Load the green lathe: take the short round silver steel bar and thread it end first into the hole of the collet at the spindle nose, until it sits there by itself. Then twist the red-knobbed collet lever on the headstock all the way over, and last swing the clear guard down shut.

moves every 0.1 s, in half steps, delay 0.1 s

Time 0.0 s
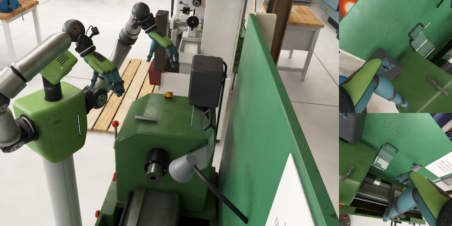C532 R454634506500600499594499465096t515488623i521606624m504606625r487607622l472604602e373628467 L503634568501600500406501534096t515512623i521394624m504394625r487393622l472396602e460634645

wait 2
R501504504502498502500
R501508508504496503500
R500514512507494505500
R500518518509492505500e500502498
R499522522511490507500e500502498
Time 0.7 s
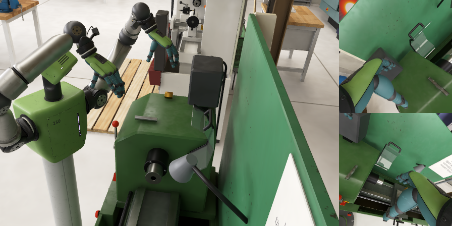C532 R454637509497600504595504469096t515488623i521606624m504606625r487607622l472604602e374628466 L503634568501600500406501534096t515512623i521394624m504394625r487393622l472396602e460634645

R498526529515488510500e503504496
R496532533518486514500e507508493
R495536539520486515500e509508491
R492536545524484515500e511510490
R488536548528484516500e511512489
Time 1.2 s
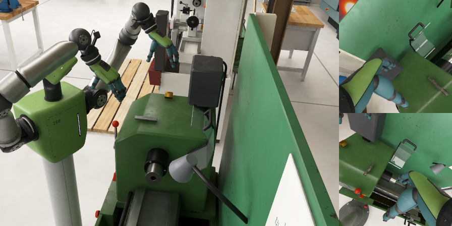C532 R452645520483597520597520484096t515488623i521606624m504606625r487607622l472604602e376630464 L503634568501600500406501534096t515512623i521394624m504394625r487393622l472396602e460634645

R484536550531484520500e510514487
R479536555535482524500e512514486
R475532556537482523500e512516484
R473526556540484525500e512518484
R469524557542486529500e514520484
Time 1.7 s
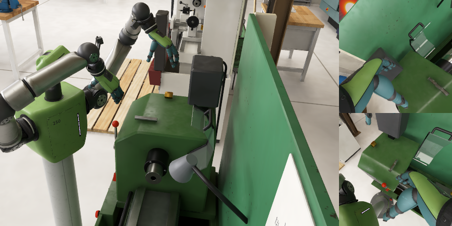C532 R445654535459579545590542509096t515488623i521606624m504606625r487607622l472604602e379634460 L503634568501600500406501534096t515512623i521394624m504394625r487393622l472396602e460634645

R469518555545488532500e514520482
R467512553549490536500e513524480
R468504549549492538500e513524480
R471496542550496540500e513526480
R479490537552500544500e513528478
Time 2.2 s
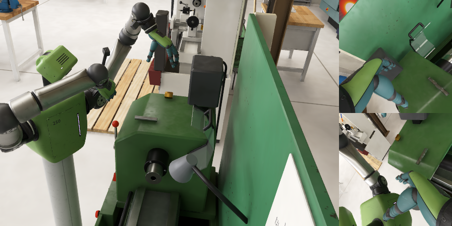C532 R435655550434535566571559539096t515488623i521606624m504606625r487607622l472604602e383640456 L503634568501600500406501534096t515512623i521394624m504394625r487393622l472396602e460634645

R488482530552504545500e513528478
R499474524553508547500e513528480
R517468520551516550500e512526482
R538460515552524554500e510524485
R564450508548534558500e509520489
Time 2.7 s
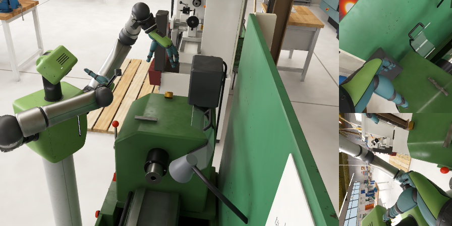C532 R438644557442470576550561562096t515488623i521606624m504606625r487607622l472604602e386647451 L503634568501600500406501534096t515512623i521394624m504394625r487393622l472396602e460634645

R589442500543542563500e507512493
R612434491541550569500e504502501
R629432481538554576500e503492508
R629434471534552576500e502486514
R616438464534550574500e500480516
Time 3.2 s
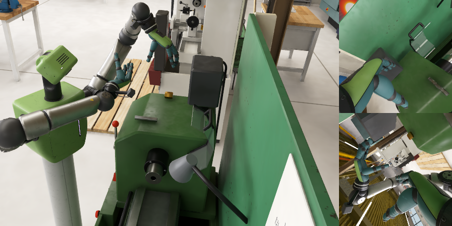C532 R471626554512427567538566565096t515488623i521606624m504606625r487607622l472604602e388647452 L503634568501600500406501534096t515512623i521394624m504394625r487393622l472396602e460634645

R603444456536548574500
R585456454538544574500
R567468455540540573500
R549482457540536573500
R531494462542534571500
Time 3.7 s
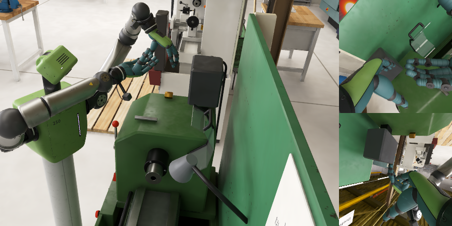C532 R495617540579444524521562576096t515488623i521606624m504606625r487607622l472604602e388642457 L503634568501600500406501534096t515512623i521394624m504394625r487393622l472396602e460634645

R514504470542532571500e493472525
R499514478539528569500
R490526483539526567500
R480530488537524566500
R473534495535522568500e513492519
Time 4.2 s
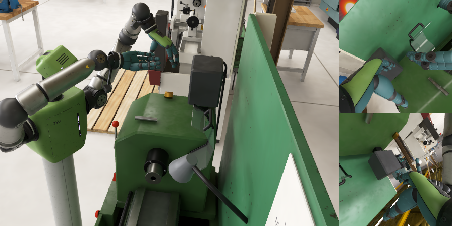C532 R495624533599503488510540591096t515488623i521606624m504606625r487607622l472604602e387636463 L503634568501600500406501534096t515512623i521394624m504394625r487393622l472396602e460634645

R471538496533520566500e520500513
R471540494533520564500e522504513
R471538494532520562500e526506511
R473536495530520559500e530512510
R475536493528518557500e534516510
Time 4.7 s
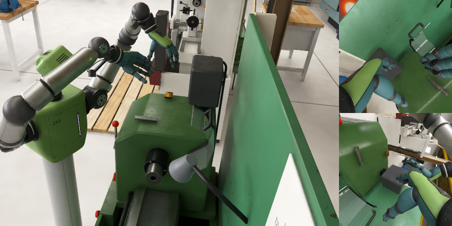C532 R486637532576562481511517598096t515488623i521606624m504606625r487607622l472604602e393637466 L503634568501600500406501534096t515512623i521394624m504394625r487393622l472396602e460634645

R479534493525516555500e535520507
R481530490523514553500e537522507
R483528490521514550500e535524507
R485524490518512546500e533524506
R487522492515510540500e531522506
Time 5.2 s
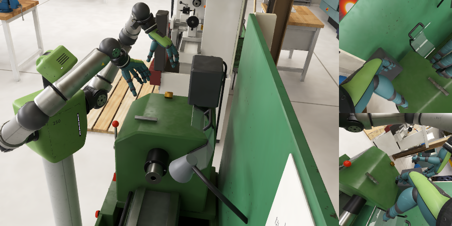C532 R480645530539591489520504598096t515488623i521606624m504606625r487607622l472604602e401642467 L503634568501600500406501534096t515512623i521394624m504394625r487393622l472396602e460634645

R489518491513508537500e527520505
R489516491510506531500e523518505
R491512493509504525500e519516504
R493510495507504521500e515514504
R496506497504502516500
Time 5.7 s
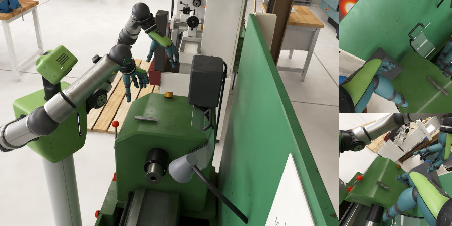C532 R475650528508600498526500597096t515488623i521606624m504606625r487607622l472604602e408648469 L503634568501600500406501534096t515512623i521394624m504394625r487393622l472396602e460634645

R496504499503502510500
R498502498
R500502498500500502500
hold
hold
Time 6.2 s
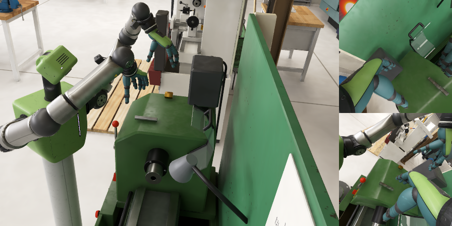C532 R475650528503600499526500596096t515488623i521606624m504606625r487607622l472604602e409649469 L503634568501600500406501534096t515512623i521394624m504394625r487393622l472396602e460634645

hold
R509508505500498500500t500505501i500495501m500495500r500495500l500497502
R518520514500496500500t500510501i500490501m500489500r500489500l500492504
R530536526500494500500t500511501i500488501m500488500r500488500l500491504
R539546535500492500500t500513500i500488500m500488500r500488500l501492504
R548554540500490500500t500512500i500489500m500488500r500488500l501494503e529508535
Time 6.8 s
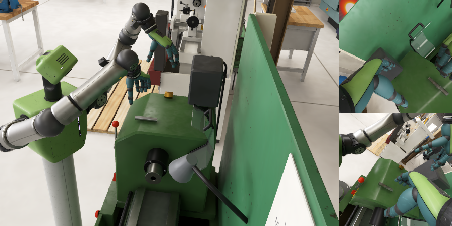C532 R479656531503600500523500597080t515499624i521594626m504595625r488595622l472596606e415653473 L503634568501600500406501534096t515512623i521394624m504394625r487393622l472396602e460634645

R550562544500490500500t500512500i500489500m500488500r500488500l500490502e522498542
R548568544500490498500t500513500i500489500m500488500r500488500l500490502e527510537
R542570543500492498500t500501500i500500499m500499500r500495500l500492500e532526528
R531568536500494500500t500510499i500495499m500498499r500495500l500493500e528532516
R520566530500494500500t499500500i500497500m500497500r500498500l500499500e521532507
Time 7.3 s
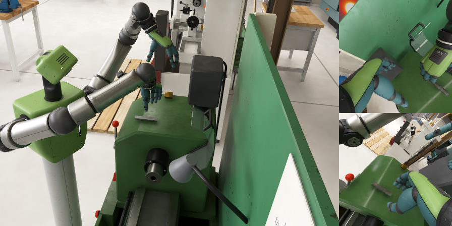C532 R492674543503600499515500599052t515514624i521581625m504581625r488579622l473582609e422657481 L503634568501600500406501534096t515512623i521394624m504394625r487393622l472396602e460634645

R511552521t500503500i500495500m500495500r500496500l500496500
R506536513t500502500i500497500m500496500
R501518506t501511499i500495500
Rt502525494i500488498m500494499
Rt500502500i500499500m500499500
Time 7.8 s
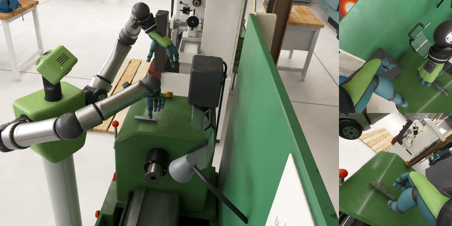C532 R494684547503600500512500599035t515524624i521573625m504575625r488575622l473577609e424661481 L503634568501600500406501534096t515512623i521394624m504394625r487393622l472396602e460634645

Rt499491502i500504501
R500500500t499486503
R500504500
R500510500
R500512500
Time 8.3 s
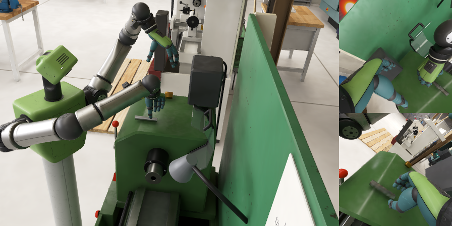C532 R494684547503600500512500599039t515520625i521574626m504575625r488575622l473577609e424662480 L503634568501600500406501534096t515512623i521394624m504394625r487393622l472396602e460634645

R500510500
R500506500
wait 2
R500500500
R500502500t500502500i500498500m500498501r500498500l500498500
R496510503
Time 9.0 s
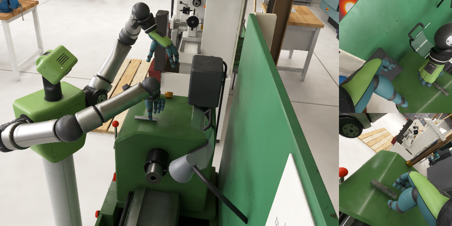C532 R494686547503600500512500599040t515520625i521574626m504575625r488575622l473577609e425662480 L503634568501600500406501534096t515512623i521394624m504394625r487393622l472396602e460634645

R492518503500498498500t500501500m500498500
R494524503
R498526500e499506490
R500524502
R498518500
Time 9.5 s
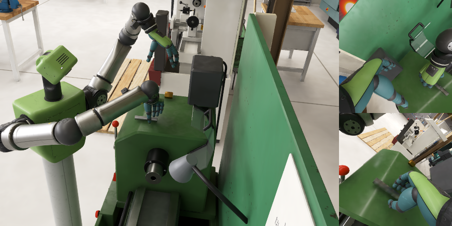C532 R493692547504600499512500599036t515521625i521572626m504572625r488573622l473575609e424664477 L503634568501600500406501534096t515512623i521394624m504394625r487393622l472396602e460634645

hold
hold
hold
Rt500505500i500494500m500495500r500495500l500495500
hold
Ri500494500m500495500r500495500l500495500
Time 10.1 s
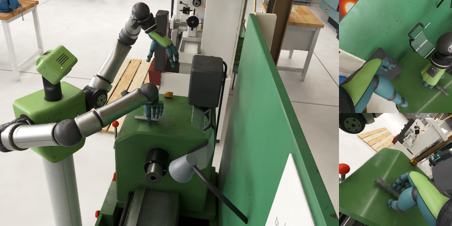C532 R493693547504600499512500599029t515524625i521568626m504568625r488569622l472571609e424665476 L503634568501600500406501534096t515512623i521394624m504394625r487393622l472396602e460634645

Rt500505500i500494500m500495500r500495500l500495500
Rt500505500i500494500m500495500r500495500l500495500
Rt500506500i500494500m500495500r500495500l500495500
Rt500506500i500494500m500495500r500495500l500495500
Rt501506500i500499500m500495500r500495500l500495500
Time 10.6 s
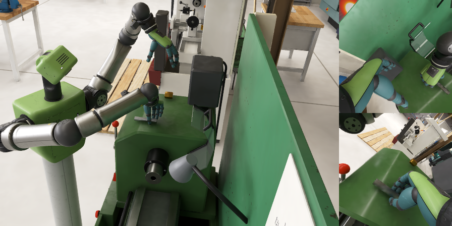C532 R493693547504600499512500599018t514528625i521561626m504562625r488562622l472564609e424665476 L503634568501600500406501534096t515512623i521394624m504394625r487393622l472396602e460634645

Rt501502499i500500499m500495500r500494500l500495500
Rt501508498i500494498m500499499r500493500l500493500
Rt502518495i499488497m500497498r500498499
Rt503528490i499485495m500495497r500496498
R500498500t503530489i499485494m500494497
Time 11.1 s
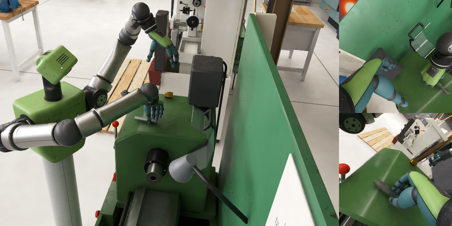C532 R493693547504600499512500599015t515529625i521559626m504559625r487557622l472556609e424665476 L503634568501600500406501534096t515512623i521394624m504394625r487393622l472396602e460634645

R502484500i499484494r501497499
R500466498r501496499
R499452492r501497499
R498450488t501527490i500482493
R499456490e493478511
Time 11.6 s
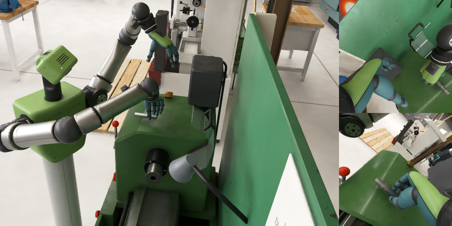C532 R493684546504600499512500599014t516531625i520560626m504559625r488556622l472555609e424662478 L503634568501600500406501534096t515512623i521394624m504394625r487393622l472396602e460634645

R499472494e495482509
R497488496
R500496498
hold
hold
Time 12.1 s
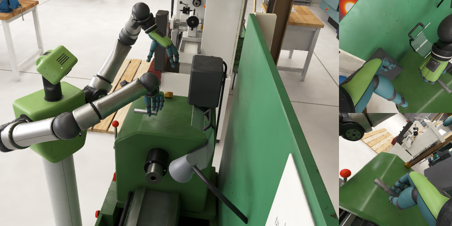C532 R492681545504600499512500599014t516531625i521560626m504559625r488557622l472555609e423659479 L503634568501600500406501534096t515512623i521394624m504394625r487393622l472396602e460634645

R500500488498506502500
R502500471499512504500
R502500453499518506500t500527490
R502502437497524506500
R504502421495530509500e473490463
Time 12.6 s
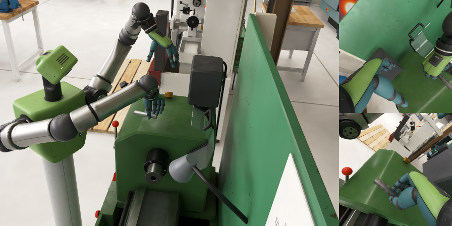C532 R493681535500600497525502597014t515531625i521560626m504559625r488557622l472555609e420659474 L503634568501600500406501534096t515512623i521394624m504394625r487393622l472396602e460634645

R505502413493532511500e471488467
R506502406493534511500e471490467
R506502406493536511500e474492469
R504502409493536511500e476494473
R504504409493534511500t499527490m501495498e479496477
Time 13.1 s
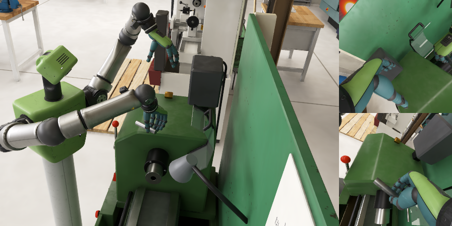C532 R494682513490599494551510585014t515531625i521560626m504559625r488557622l472555609e414657467 L503634568501600500406501534096t515512623i521394624m504394625r487393622l472396602e460634645

R504506409493534511500e481496480
R506510410493536511500e484498484
R505516415493536511500e488500485
R506524421495534509500e490504485
R506534427493534509500
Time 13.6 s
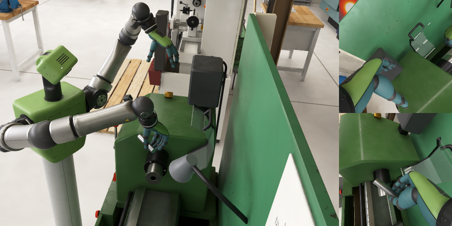C532 R495686487478597494577521561014t515531625i521560626m504559625r488557622l472555609e409657461 L503634568501600500406501534096t515512623i521394624m504394625r487393622l472396602e460634645

R507544430493534511500
R506554439493534511500
R507566443493536511500
R508576451493536509500e498518486
R508586457495536509500e500520488
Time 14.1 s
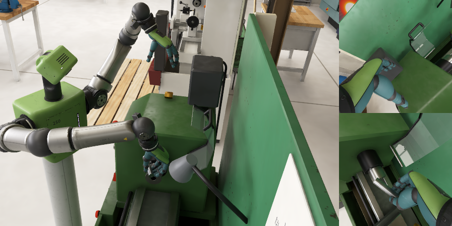C532 R497702470467594498590532531014t515531625i521560626m504559625r488557622l472555609e408662457 L503634568501600500406501534096t515512623i521394624m504394625r487393622l472396602e460634645

R507588459495534509500e505524489
R507590461493532511500e509530493
R506580473495528509500e512528496
R507564489497524506500e510520501
R506538511497514504500
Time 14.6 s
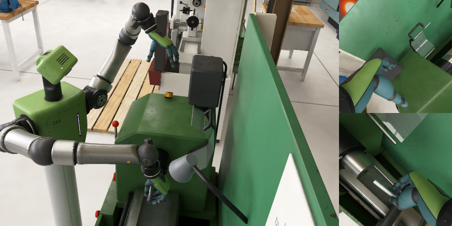C532 R498724462460592504592540503014t515531625i521560626m504559625r488557622l472555609e411669455 L503634568501600500406501534096t515512623i521394624m504394625r487393622l472396602e460634645

R506518529
R504504534
R503498524t499526490r500495498
R502498512
hold
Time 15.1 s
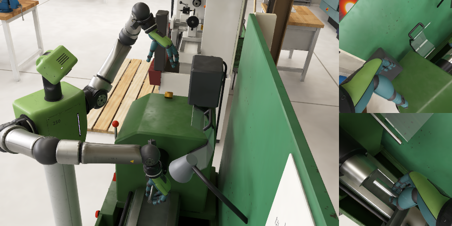C532 R499727468459591504591541501014t515531625i521560626m504559625r487557622l472555609e412669457 L503634568501600500406501534096t515512623i521394624m504394625r487393622l472396602e460634645

hold
hold
R498494502502502500500
R497492504504504499500
R495492505504504499500
R495492507504502499500
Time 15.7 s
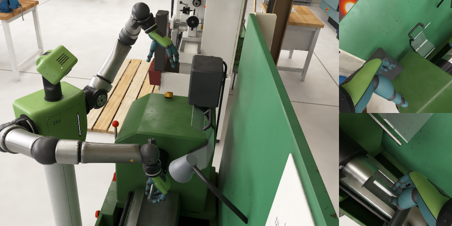C532 R498726469460591507591540500014t515531625i521560626m504559625r487557622l472555609e411668456 L503634568501600500406501534096t515512623i521394624m504394625r487393622l472396602e460634645

R499494508
R501496508
R501498506
R501498506
hold
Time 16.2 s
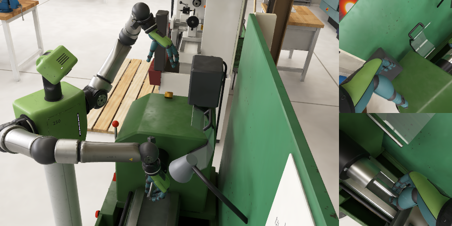C532 R498725471460591508592540500014t515531625i521560626m504559625r487557622l472555609e411668456 L503634568501600500406501534096t515512623i521394624m504394625r487393622l472396602e460634645

hold
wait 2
R498498502t498526490
R499498504
R501498504
R501500506
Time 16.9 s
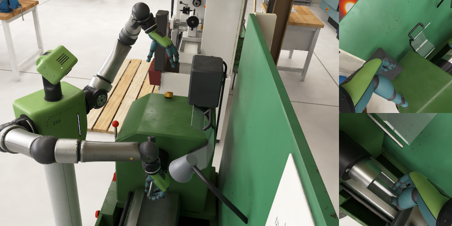C532 R498725471460591507592540500014t514531625i521560626m504559625r487557622l472555609e411668456 L503634568501600500406501534096t515512623i521394624m504394625r487393622l472396602e460634645

R501500508
R501498506
hold
hold
hold
R502498512
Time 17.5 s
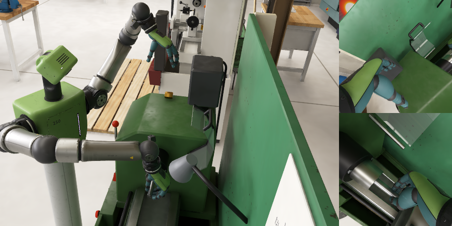C532 R498725473460591507592540500014t514531625i521560626m504559625r487557622l472555609e412667457 L503634568501600500406501534096t515512623i521394624m504394625r487393622l472396602e460634645

R503498524
R504498532e506488511
R504498532
R504500532
R504500532
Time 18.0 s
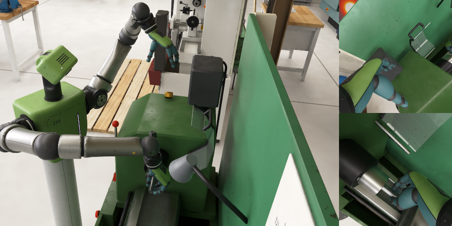C532 R499725480460591507592540500014t514531625i521560626m504559625r487557622l472555609e413666459 L503634568501600500406501534096t515512623i521394624m504394625r487393622l472396602e460634645

R502498528
R501498522
R502498512
hold
hold
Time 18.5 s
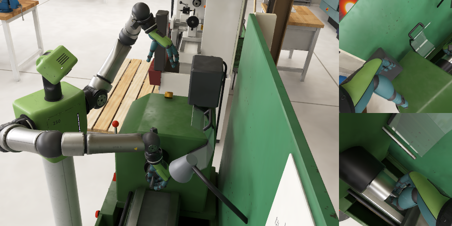C532 R500725485460591507592540500014t514531625i521560626m504559625r487557622l472555609e414665461 L503634568501600500406501534096t515512623i521394624m504394625r487393622l472396602e460634645

hold
R500502500t498513496i500491497m500498499r501497499
Rt499500500i500499500m500499500r500499500
Rt500499500i500501500m500501500r500501500l500501500
Rt500499500i500502500m500502500r500502500l500502500
Rt500499500i500502500m500503500r500503500l500503500
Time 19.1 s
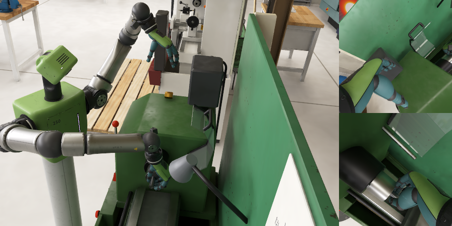C532 R500725485460591508592540500018t515528625i521562627m504561625r487558622l472556609e414665461 L503634568501600500406501534096t515512623i521394624m504394625r487393622l472396602e460634645

R502498500t500498500i500502500m500503500r500503500l500504500
R505486495t500494499i500508499m500508500r500509500l500512500
R511470489t500490499i500512499m500513500r500512500l500514500
R514452484500498498500t500487500i500515499m500515500r500516500l500518500
R508444487497494496500t501491500l500513500e498478512
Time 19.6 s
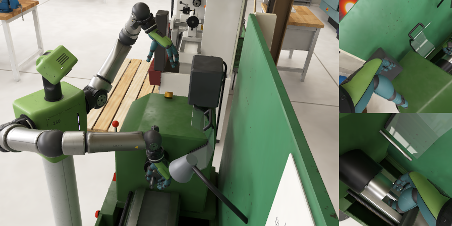C532 R502719483460591507592540501041t514518624i521575626m504575625r487572622l472573610e415665462 L503634568501600500406501534096t515512623i521394624m504394625r487393622l472396602e460634645

R482450504495486491500i500505500r500507499l500509500
R455462522494478485500t500499500
R437468529493472481500
R435470531491472481500r500501500e429460463
R436472533491472481500e430462471
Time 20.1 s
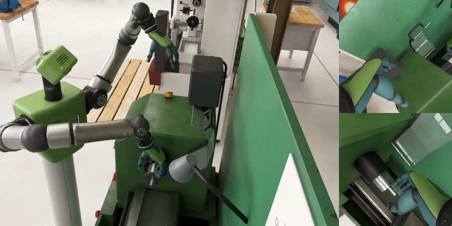C532 R491709487473596494595528518051t515514624i521580626m504579625r487579621l472582610e401654456 L503634568501600500406501534096t515512623i521394624m504394625r487393622l472396602e460634645

R434472533491470481500e432470471
R434472531492470483500e434480472
R433472531492470483500e436482474
R434472533494472483500e436486476
R434474531494472483500e439490478
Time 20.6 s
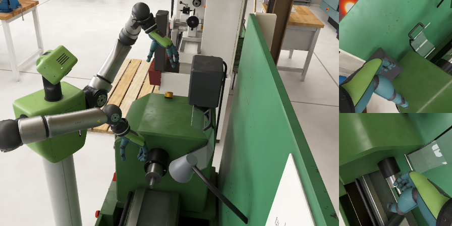C532 R474701495493598482590514542051t515514625i521580626m504580625r487580621l472582610e383648449 L503634568501600500406501534096t515512623i521394624m504394625r487393622l472396602e460634645

R435474531492470483500e439494480
R440476532492472483500e445498481
R442478536494470483500e449502483
R446482537492470483500
R453486541492472483500
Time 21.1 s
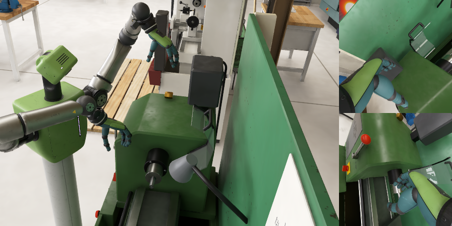C532 R458695504516596475576504565051t515514625i521580626m504580625r487580621l472582610e368647444 L503634568501600500406501534096t515512623i521394624m504394625r487393622l472396602e460634645

R455490544491472481500
R462492547493472481500
R466496551494470483500e486498500
R473500554492470483500
R477502554492472483500
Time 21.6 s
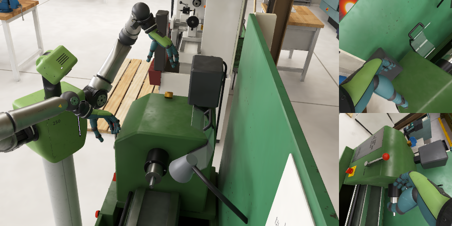C532 R449694518540589476556498583051t515514625i521580626m504580625r487580621l472582610e363647443 L503634568501600500406501534096t515512623i521394624m504394625r487393622l472396602e460634645

R479504555492472483500
R479506557494472483500
R480506559493470481500e511490511
R479506557491470481500e514486512
R481506557491470481500e518488514
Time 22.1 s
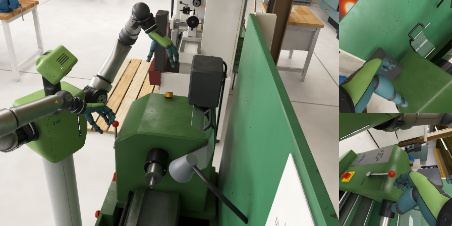C532 R444695533560578483531498595051t515514625i521580626m504580625r487580621l472582610e366645446 L503634568501600500406501534096t515512623i521394624m504394625r487393622l472396602e460634645

R484508559494472483500e524486517
R494512561494476487500
R502516564494482489500
R511516553497490494500
R513512537500496498500
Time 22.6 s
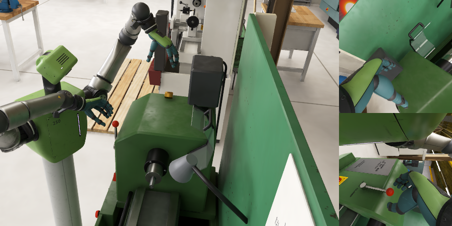C532 R443698550571570491512501599051t515514625i521580626m504580625r487580621l472582610e377640453 L503634568501600500406501534096t515512623i521394624m504394625r487393622l472396602e460634645

R508506517
hold
hold
hold
R513510494
R527520488
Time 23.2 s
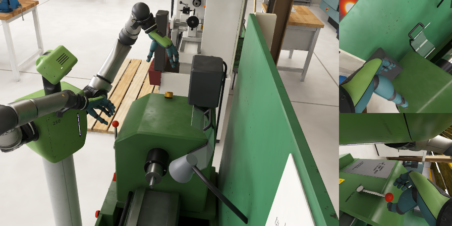C532 R445699552571570492511500599051t515514625i521580626m504580625r487580621l472582610e381640455 L503634568501600500406501534096t515512623i521394624m504394625r487393622l472396602e460634645

R532528486
R530528486e521520491
R522522481502500500500e508520485
R511512476506500499500e493524475
R502508467512500498500
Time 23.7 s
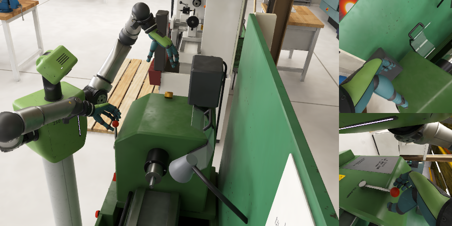C532 R452705548571570493511499599051t515514625i521580626m504580625r487580621l472582610e384646451 L503634568501600500406501534096t515512623i521394624m504394625r487393622l472396602e460634645

R497508460520500497500i500498500
R497512450528502496500m500494499
R497516444532502496500i500492499m500491499
R495522444534502496500i500491499m500490499
R495526446534502498500i499491499m501490499
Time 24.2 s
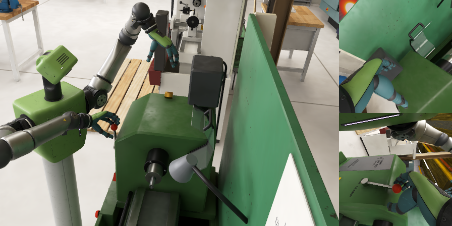C532 R451707538573567509510476597054t515514625i522583625m504584626r487580621l472582610e374669433 L503634568501600500406501534096t515512623i521394624m504394625r487393622l472396602e460634645

R495530448536502497500
R495534450536502495500i499493500m501492499
R496538454534502496500i499493500
R496542456534500498500m501493498
R497546462534500498500
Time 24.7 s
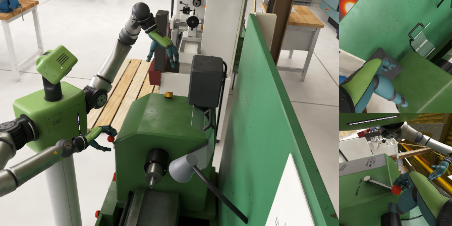C532 R450715527576558530509445583050t515514625i521579625m504579626r487580621l472582610e358697425 L503634568501600500406501534096t515512623i521394624m504394625r487393622l472396602e460634645

R498550466534502498500
R498546472530502496500
R499542476528502496500m500496499
R500532484520500497500
R500526486512502500500i500494499
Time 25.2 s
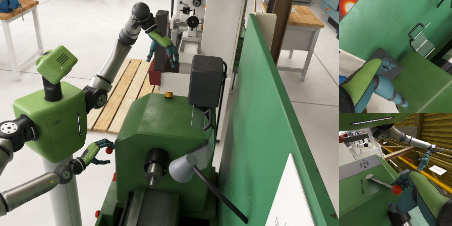C532 R449724521577546544507425566052t515514625i521580626m504581625r487580621l472582610e349715426 L503634568501600500406501534096t515512623i521394624m504394625r487393622l472396602e460634645

R500518488506502501500
Ri499489499m502486498
Rm502483498
Ri499487499m502482497
R500510488i498486499m502480497
Ri498485499m502479496
Ri498484498m502478495
Ri498483498m502477495
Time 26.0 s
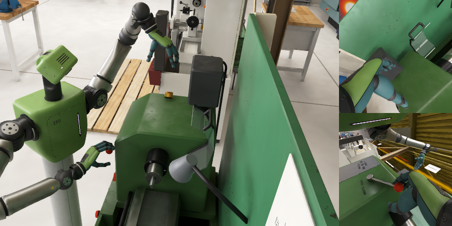C532 R449726521577542547506421561056t515514625i522583625m503586626r487580621l472582610e348719427 L503634568501600500406501534096t515512623i521394624m504394625r487393622l472396602e460634645

Ri498489499m502482496l501501500
R499502492498502502500t500505500i499497500m501495499r500495500l501497500
R497490496494502503500i499499500m501498499
R494472497492502501500i499500500m501499499r500495500
R489452491492500501500t500504500r500496500l500497500
R489438481494502503500t500504500
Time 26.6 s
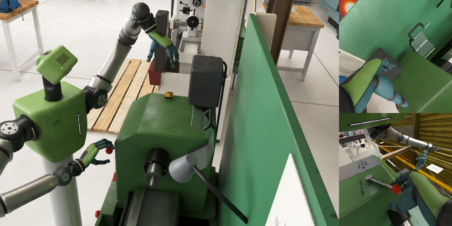C532 R448720520577546544508425565050t515519625i521583625m504585625r487574621l473578610e347712426 L503634568501600500406501535096t515512623i521394624m504394625r487393622l472396602e460634645

R496434470501506504500t500500499i500499500m500499500r500505500l500502500
R511426474505516507500t501510498i500493500m500495500r500505500l500503500
R530414486510524513500t500501500i500497500m500497500r500498500l500499500
R542408494512528517500i500494500m500493500
R546404494512530517500i500495500
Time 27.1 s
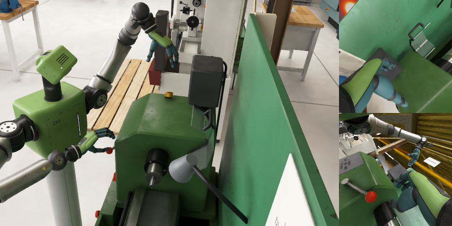C532 R452702515578551536522424561041t515525624i521579625m504581625r487574621l473578610e346707425 L503634568501600500406501534096t515512623i521394624m504394625r487393622l472396602e460634645

R549402491512532517500m500495500l500497500
R555404491512532515500i500495500m500495500e598466505
R565410487512530515500t500502500i500498500m500499500
R573414486510528513500t501517496i500492498m500496499
R579422484508524513500t500499500i500499500m500497500
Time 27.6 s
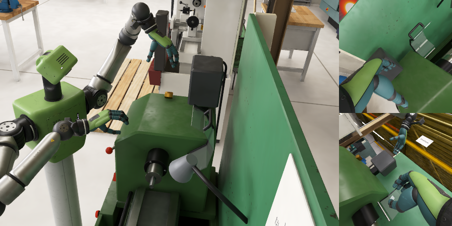C532 R469675512577561518551424540030t515527624i521571625m504574625r487572621l473575610e375700428 L503634568501600500406501534096t515512623i521394624m504394625r487393622l472396602e460634645

R582430483506522511500t500495500
R586434481506520511500t500491502
R588438478506520511500
R590438478504520512500
R590440478503518510500e556438545
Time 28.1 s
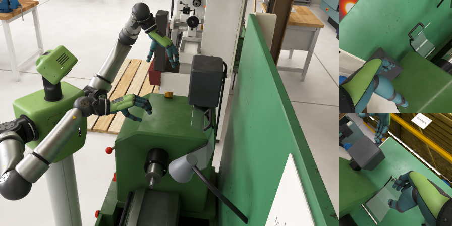C532 R492657506571570507566430525034t515522625i521571625m504571625r487572621l473575610e394683437 L503634568501600500406501534096t515512623i521394624m504394625r487393622l472396602e460634645

R592440478503518510500
R592440478503520510500
R596448479503518510500
R600458481503518510500
R607476482503518510500
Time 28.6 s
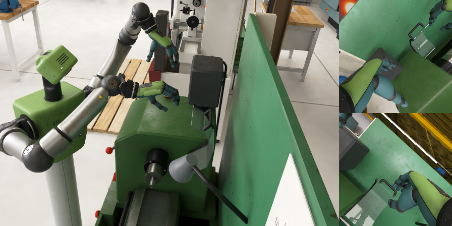C532 R517643501564577499577437511034t515522625i521571625m504571625r487572621l473575610e410669454 L503634568501600500406501534096t515512623i521394624m504394625r487393622l472396602e460634645

R609494488503516508500
R608514492503512506500e552472588
R600528495501510504500e540468586
R580526495500508502500e530476577
R556520497500506500500e524488559
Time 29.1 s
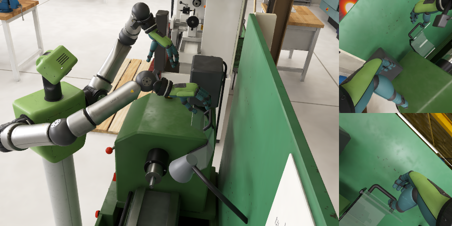C532 R543646499558581495582442501034t515522625i521571625m504571625r487572621l473575610e423661478 L503634568501600500406501534096t515512623i521394624m504394625r487393622l472396602e460634645

R532512496e513494537
R514504496
hold
hold
R500504500t500502500i500499500m500499500l500501500
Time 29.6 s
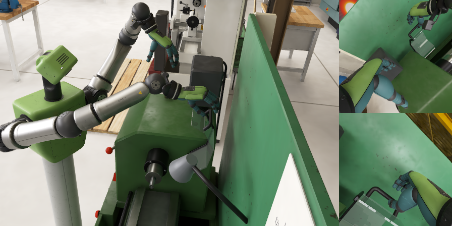C532 R547647499558581494581442500034t515522625i521571625m504571625r487572621l473575610e424660482 L503634568501600500406501534096t515512623i521394624m504394625r487393622l472396602e460634645

R502512502t500504499r500497500l500496500
R504522501498500498500t501513497i500494499m500497499e495500491
R508526501t500503500i500499500m500499500l500497500e497500494
R510520501t500509498i500495499m500497499
R508514501t499495501i500501500m500499500
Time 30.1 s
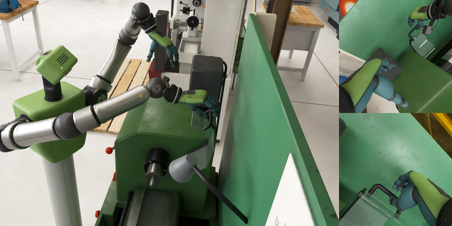C532 R548652499559581493581441500022t516530623i521567625m504569625r487569621l473571610e424661481 L503634568501600500406501534096t515512623i521394624m504394625r487393622l472396602e460634645

hold
Rt500493502m500501501
Rt500497501
Rt500502500i500499500m500498500r500498500l500498500
R502500500t500509500i500493501m500492500r500492500l500492500
R502502500t500511500i500490501m500489500r500489500l500489499
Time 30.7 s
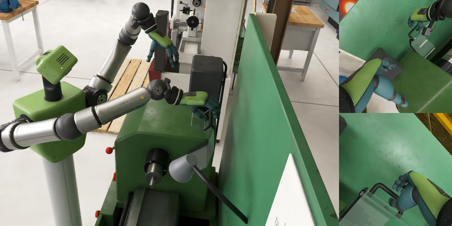C532 R549653499559581493581441500022t515528625i521566625m504565625r487566621l472568610e425661481 L503634568501600500406501534096t515512623i521394624m504394625r487393622l472396602e460634645

Rt500505500i500493500m500495500r500495500l500494499
Ri500496499m500498499r500495500l500495500
Rt501510497i500496498m500499499r500495500l500496500
R498500500t502520492i500491496m500496498
R486498502t504531486i499485494m500493497
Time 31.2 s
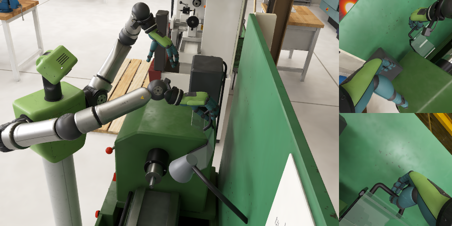C532 R549653499559581493581441500010t515534624i521559625m504558624r487556622l472558609e424661481 L503634568501600500406501534096t515512623i521394624m504394625r487393622l472396602e460634645

R472494504t504535482i499481492m500492496r501495498
R450490507i499478490m500490495r501492497
R431496509t502516491i500484493m501492496r501496498
R416496509t503514493i501483493m501496499r500502500l500502500e438474431
R405502513t500485507i504501501m500503503r500507502e433474432
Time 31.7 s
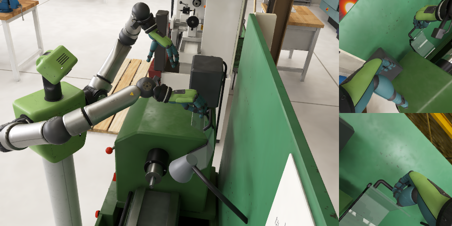C532 R534652500559580493581441500000t516552618i519558624m505554622r488551619l472558609e414657467 L503634568501600500406501534096t515512623i521394624m504394625r487393622l472396602e460634645

R403510513t500491505i502498500m500503502e433482438
R403518513t499486506i501499501m499503502e434490442
R411524512e441496451
R446518507e466498472
hold
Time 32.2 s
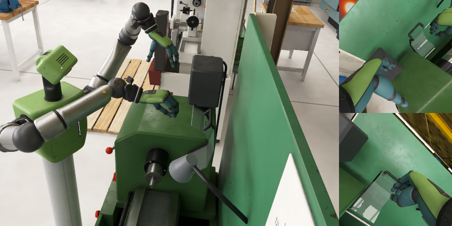C532 R512656503559580493580441500005t515537625i521557626m504557625r488557621l472559609e400654454 L503634568501600500406501534096t515512623i521394624m504394625r487393622l472396602e460634645

hold
R500500502
hold
hold
R514490498r500501500l500501500
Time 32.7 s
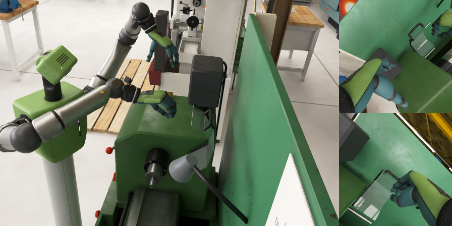C532 R512656503559581493581441500005t515537625i521557626m504557625r488557621l472559609e398654453 L503634568501600500406501534096t515512623i521394624m504394625r487393622l472396602e460634645

R528476496500500502500t500494500i500506500m500506500r500507500l500506500
R546462494t500488500i500511500m500512500r500512500l500509500
R557454492500500502500t500488500i500512500m500512500r500512500l500510500
R567456489501500504500l500508500
R571464489
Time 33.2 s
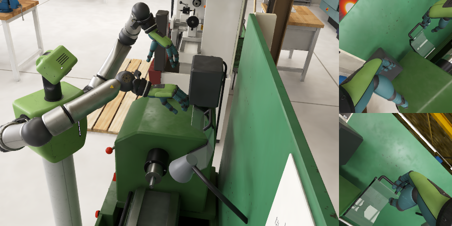C532 R524646502556582493583444500030t515525625i521569626m504569625r488570621l472571609e408653464 L503634568501600500406501534096t515512623i521394624m504394625r487393622l472396602e460634645

R571482491500500502500
R567498491502500502500e545502563
R565512491502500502500e539502563
R559516492
R552524493
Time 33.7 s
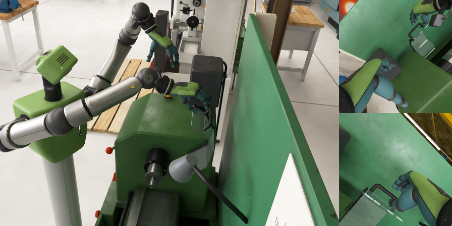C532 R542646500554584495584446500032t515524625i521570626m504570625r488571621l472573609e421655481 L503634568501600500406501534096t515512623i521394624m504394625r487393622l472396602e460634645

R541526492500502500500
R529524494
R520522499
R514522498
R512518498
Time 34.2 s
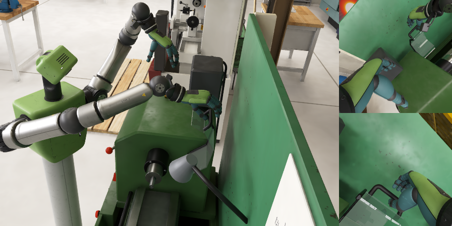C532 R549652499554584494584446499032t515524625i521570626m504570625r488571621l472573609e426659488 L503634568501600500406501534096t515512623i521394624m504394625r487393622l472396602e460634645

R506510499
R502504500
hold
hold
R500502500t500505500i500495500m500497500r500498500l500497500
R500502500t500507500i500493500m500495500r500495500l500495500
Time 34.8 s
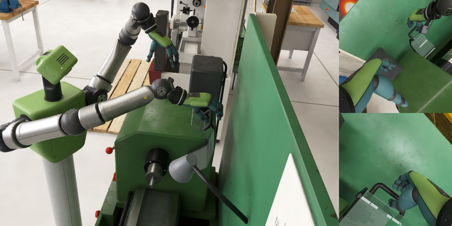C532 R551654499554584494584446499031t515524625i521570626m504570625r488571621l472573609e427661488 L503634568501600500406501534096t515512623i521394624m504394625r487393622l472396602e460634645

R502504500t500507500i500493500m500495500l500495500
Rt500506500i500493500m500495500r500495500l500495500
Rt500506500i500493500m500495500r500496500l500495500
Rt500501499i500494499m500495500r500496500l500495500
R500500500t500500499m500495500r500496500l500495500
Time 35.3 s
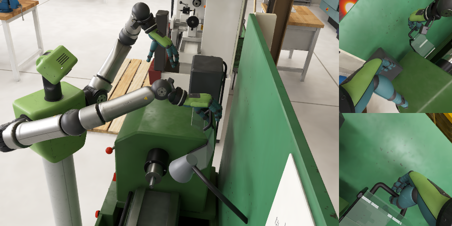C532 R551655499554584494584446499015t515532625i521560626m504563625r488564621l472565609e427661488 L503634568501600500406501534096t515512623i521394624m504394625r487393622l472396602e460634645

Rt500506498i500497499m500499499r500494500l500493500
Rt502517495i500493497m501498498r500492500l501493500
R498498500t503530488i499486494m501495497
R488496502t505540480i499482491m501492496
R472490504
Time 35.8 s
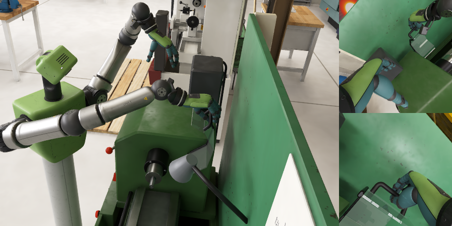C532 R551655499554584494584446499003t515537623i521553624m505556623r488554622l473555609e426661486 L503634568501600500406501534096t515512623i521394624m504394625r487393622l472396602e460634645

R452482506t505533482i500480490m500495498r500494497
R431476509500500498500t505528485l501497499e445464433
R413478512t504524488i502482492m500495498e431458424
R399484515t503521491i501486495m500497499r501495498l500498499e421460424
R391492516502500498500t502517492i500488495m500499499r501496499e420468428
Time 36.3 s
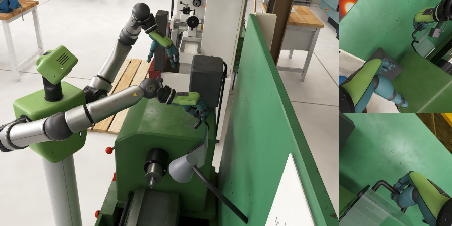C532 R538654500555584493584445500000t515541623i520555624m504555623r487554621l473555609e416655472 L504634568501600500406501534096t515512623i521394624m504394625r487393622l472396602e460634645

R389502517t501514494i500490496l499499500e421476434
R391512516502498498500t500511496i499491497m500500499r501497499l499500500e424482442
R391520516t500510496i500490496m500501500l500499500
R395530516500500500500i500489496
R399540515500500500500t500512496i499487495m500498500
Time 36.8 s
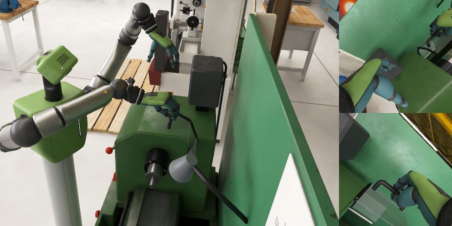C532 R509660503556582494582443500001t516540623i521555625m504556623r488554622l473556609e393651452 L504634568501600500406501534096t515512623i521394624m504394625r487393622l472396602e460634645

R403550517t500514495i499487495m500498500e442506461
R407558516500500498500t500515494i499486494e447510465
R417566515t500513495i499488496e457518467
R425570514t500510496i499491497e468524470
R431576513t500507498m500501501r500498499e476528473
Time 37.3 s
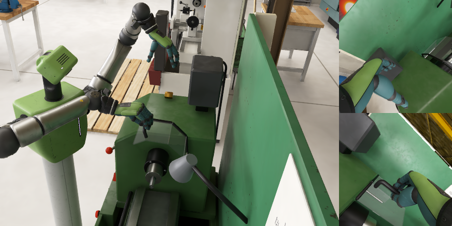C532 R487676506558581493581442500000t515542623i521554625m504555623r488553621l472556609e381655443 L504634568501600500406501534096t515512623i521394624m504394625r487393622l472396602e460634645

R443572510502500500500t500505498i499492497r500499499l501498499e485528478
R455564510t500503499i499494498m500502501e491526481
R467556508t500501500m500502501r499500500l501499500e498524486
R476544505t500501500i500495499
R480536505t500501500
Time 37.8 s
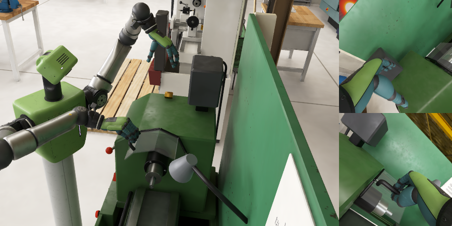C532 R476693508559581494581441499001t514540624i521555626m504557624r487554621l472557609e380662438 L503634568501600500406501534096t515512623i521394624m504394625r487393622l472396602e460634645

R484534504t501500500i500496498m500501500
R486536504t500499500i500496498r501500500
R488534504m500501500
R490534503t501501499i500497499r501499500
R490532503t501505499i500495499e508512497
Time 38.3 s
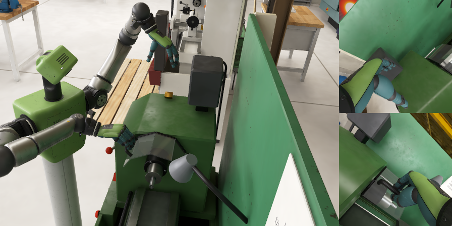C532 R473701508558581494581441500003t515539624i521556625m504558625r488554622l472557610e381667436 L503634568501600500406501534096t515512623i521394624m504394625r487393622l472396602e460634645

R492528503t500498501i500501500m500498501r500503500l500503500e506510497
R494520503
hold
Rl501499499
Ri499497499
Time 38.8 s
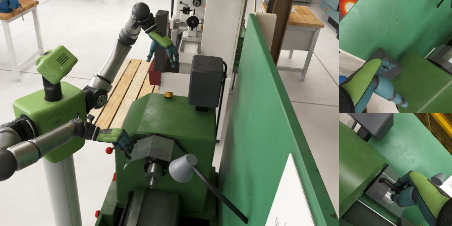C532 R472705508558581494581442499005t515537624i521559626m504556626r488557622l472561609e382668436 L503634568501600500406501534096t515512623i521394624m504394625r487393622l472396602e460634645

R498504502i499496499l501498499
R498508502l501497499
R496512501i500496499
Ri500495499
Rl501496499
R496506503i500493498
Rl501495499
Rt500497500i500495498m500503500r500502500l501497499
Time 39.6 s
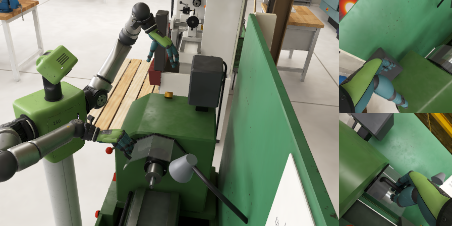C532 R472706508558581494581442500005t515537624i521559626m504556626r488557622l472561609e382669436 L504634568501600500406501534096t515512623i521394624m504394625r487393622l472396602e460634645

R498504502t500492500i500502498m500508500r500508500l501502499
R498500502t500487500i500509498m500513500r500509500l501509500
R500496502t500484500i500516499m500512500r500512500l501515499
R504492499t500486500i500517500m500513500r500511500l501516500
R506492499i500510501m500511500r500511500l500510500
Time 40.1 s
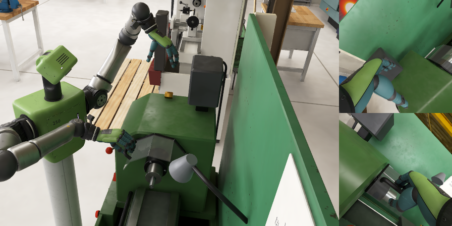C532 R472705509558581494581442500037t515520625i521573624m504572625r488571622l474576609e382668436 L503634568501600500406501534096t515512623i521394624m504394625r487393622l472396602e460634645

R506492499i500504501m500506500l499504501
R504494501
R502492502
R494484501
R484474502
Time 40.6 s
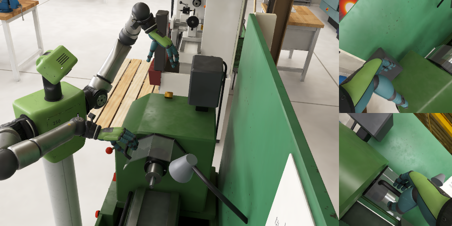C532 R472702509558581494581442500046t514516624i521577625m504578625r488578622l473580610e382667437 L503634568501600500406501534096t515512623i521394624m504394625r487393622l472396602e460634645

R476466503e474472503
R476458501e468468504
R483438496e462464505
R491422493e461462507
R497414492e463464509
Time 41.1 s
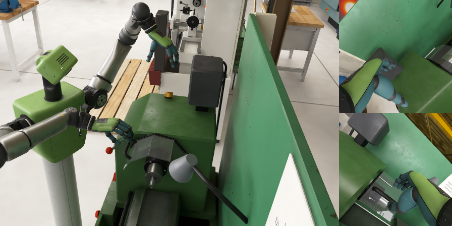C532 R468688508558581494581442499046t514516624i521577625m504578625r488578622l473580610e373658438 L503634568501600500406501534096t515512623i521394624m504394625r487393622l472396602e460634645

R501416490e467468510
R503436492
R503458494
R502480498
R500492498500500498500
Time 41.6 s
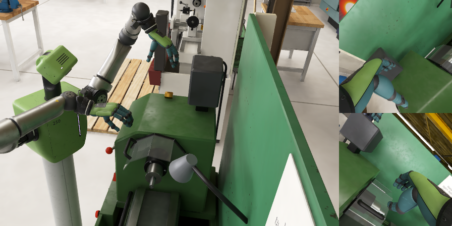C532 R468673507558581494581442499046t514516624i521577625m504578625r488578622l473580610e368653440 L503634568501600500406501534096t515512623i521394624m504394625r487393622l472396602e460634645

hold
hold
hold
hold
hold
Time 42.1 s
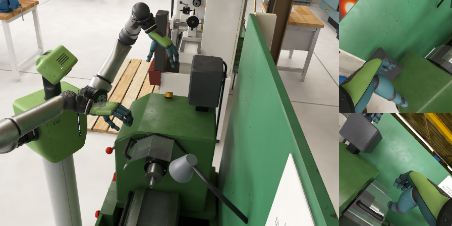C532 R468673507558581494581441500046t514516624i521577625m504578625r488578622l473580610e368653440 L503634568501600500406501534096t515512623i521394624m504394625r487393622l472396602e460634645

hold
hold
hold
hold
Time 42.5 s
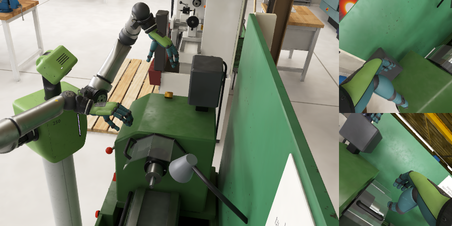C532 R468673507558581494581441500046t514516624i521577625m504578625r488578622l473580610e368653440 L503634568501600500406501534096t515512623i521394624m504394625r487393622l472396602e460634645

hold
hold
hold
hold
hold
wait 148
done
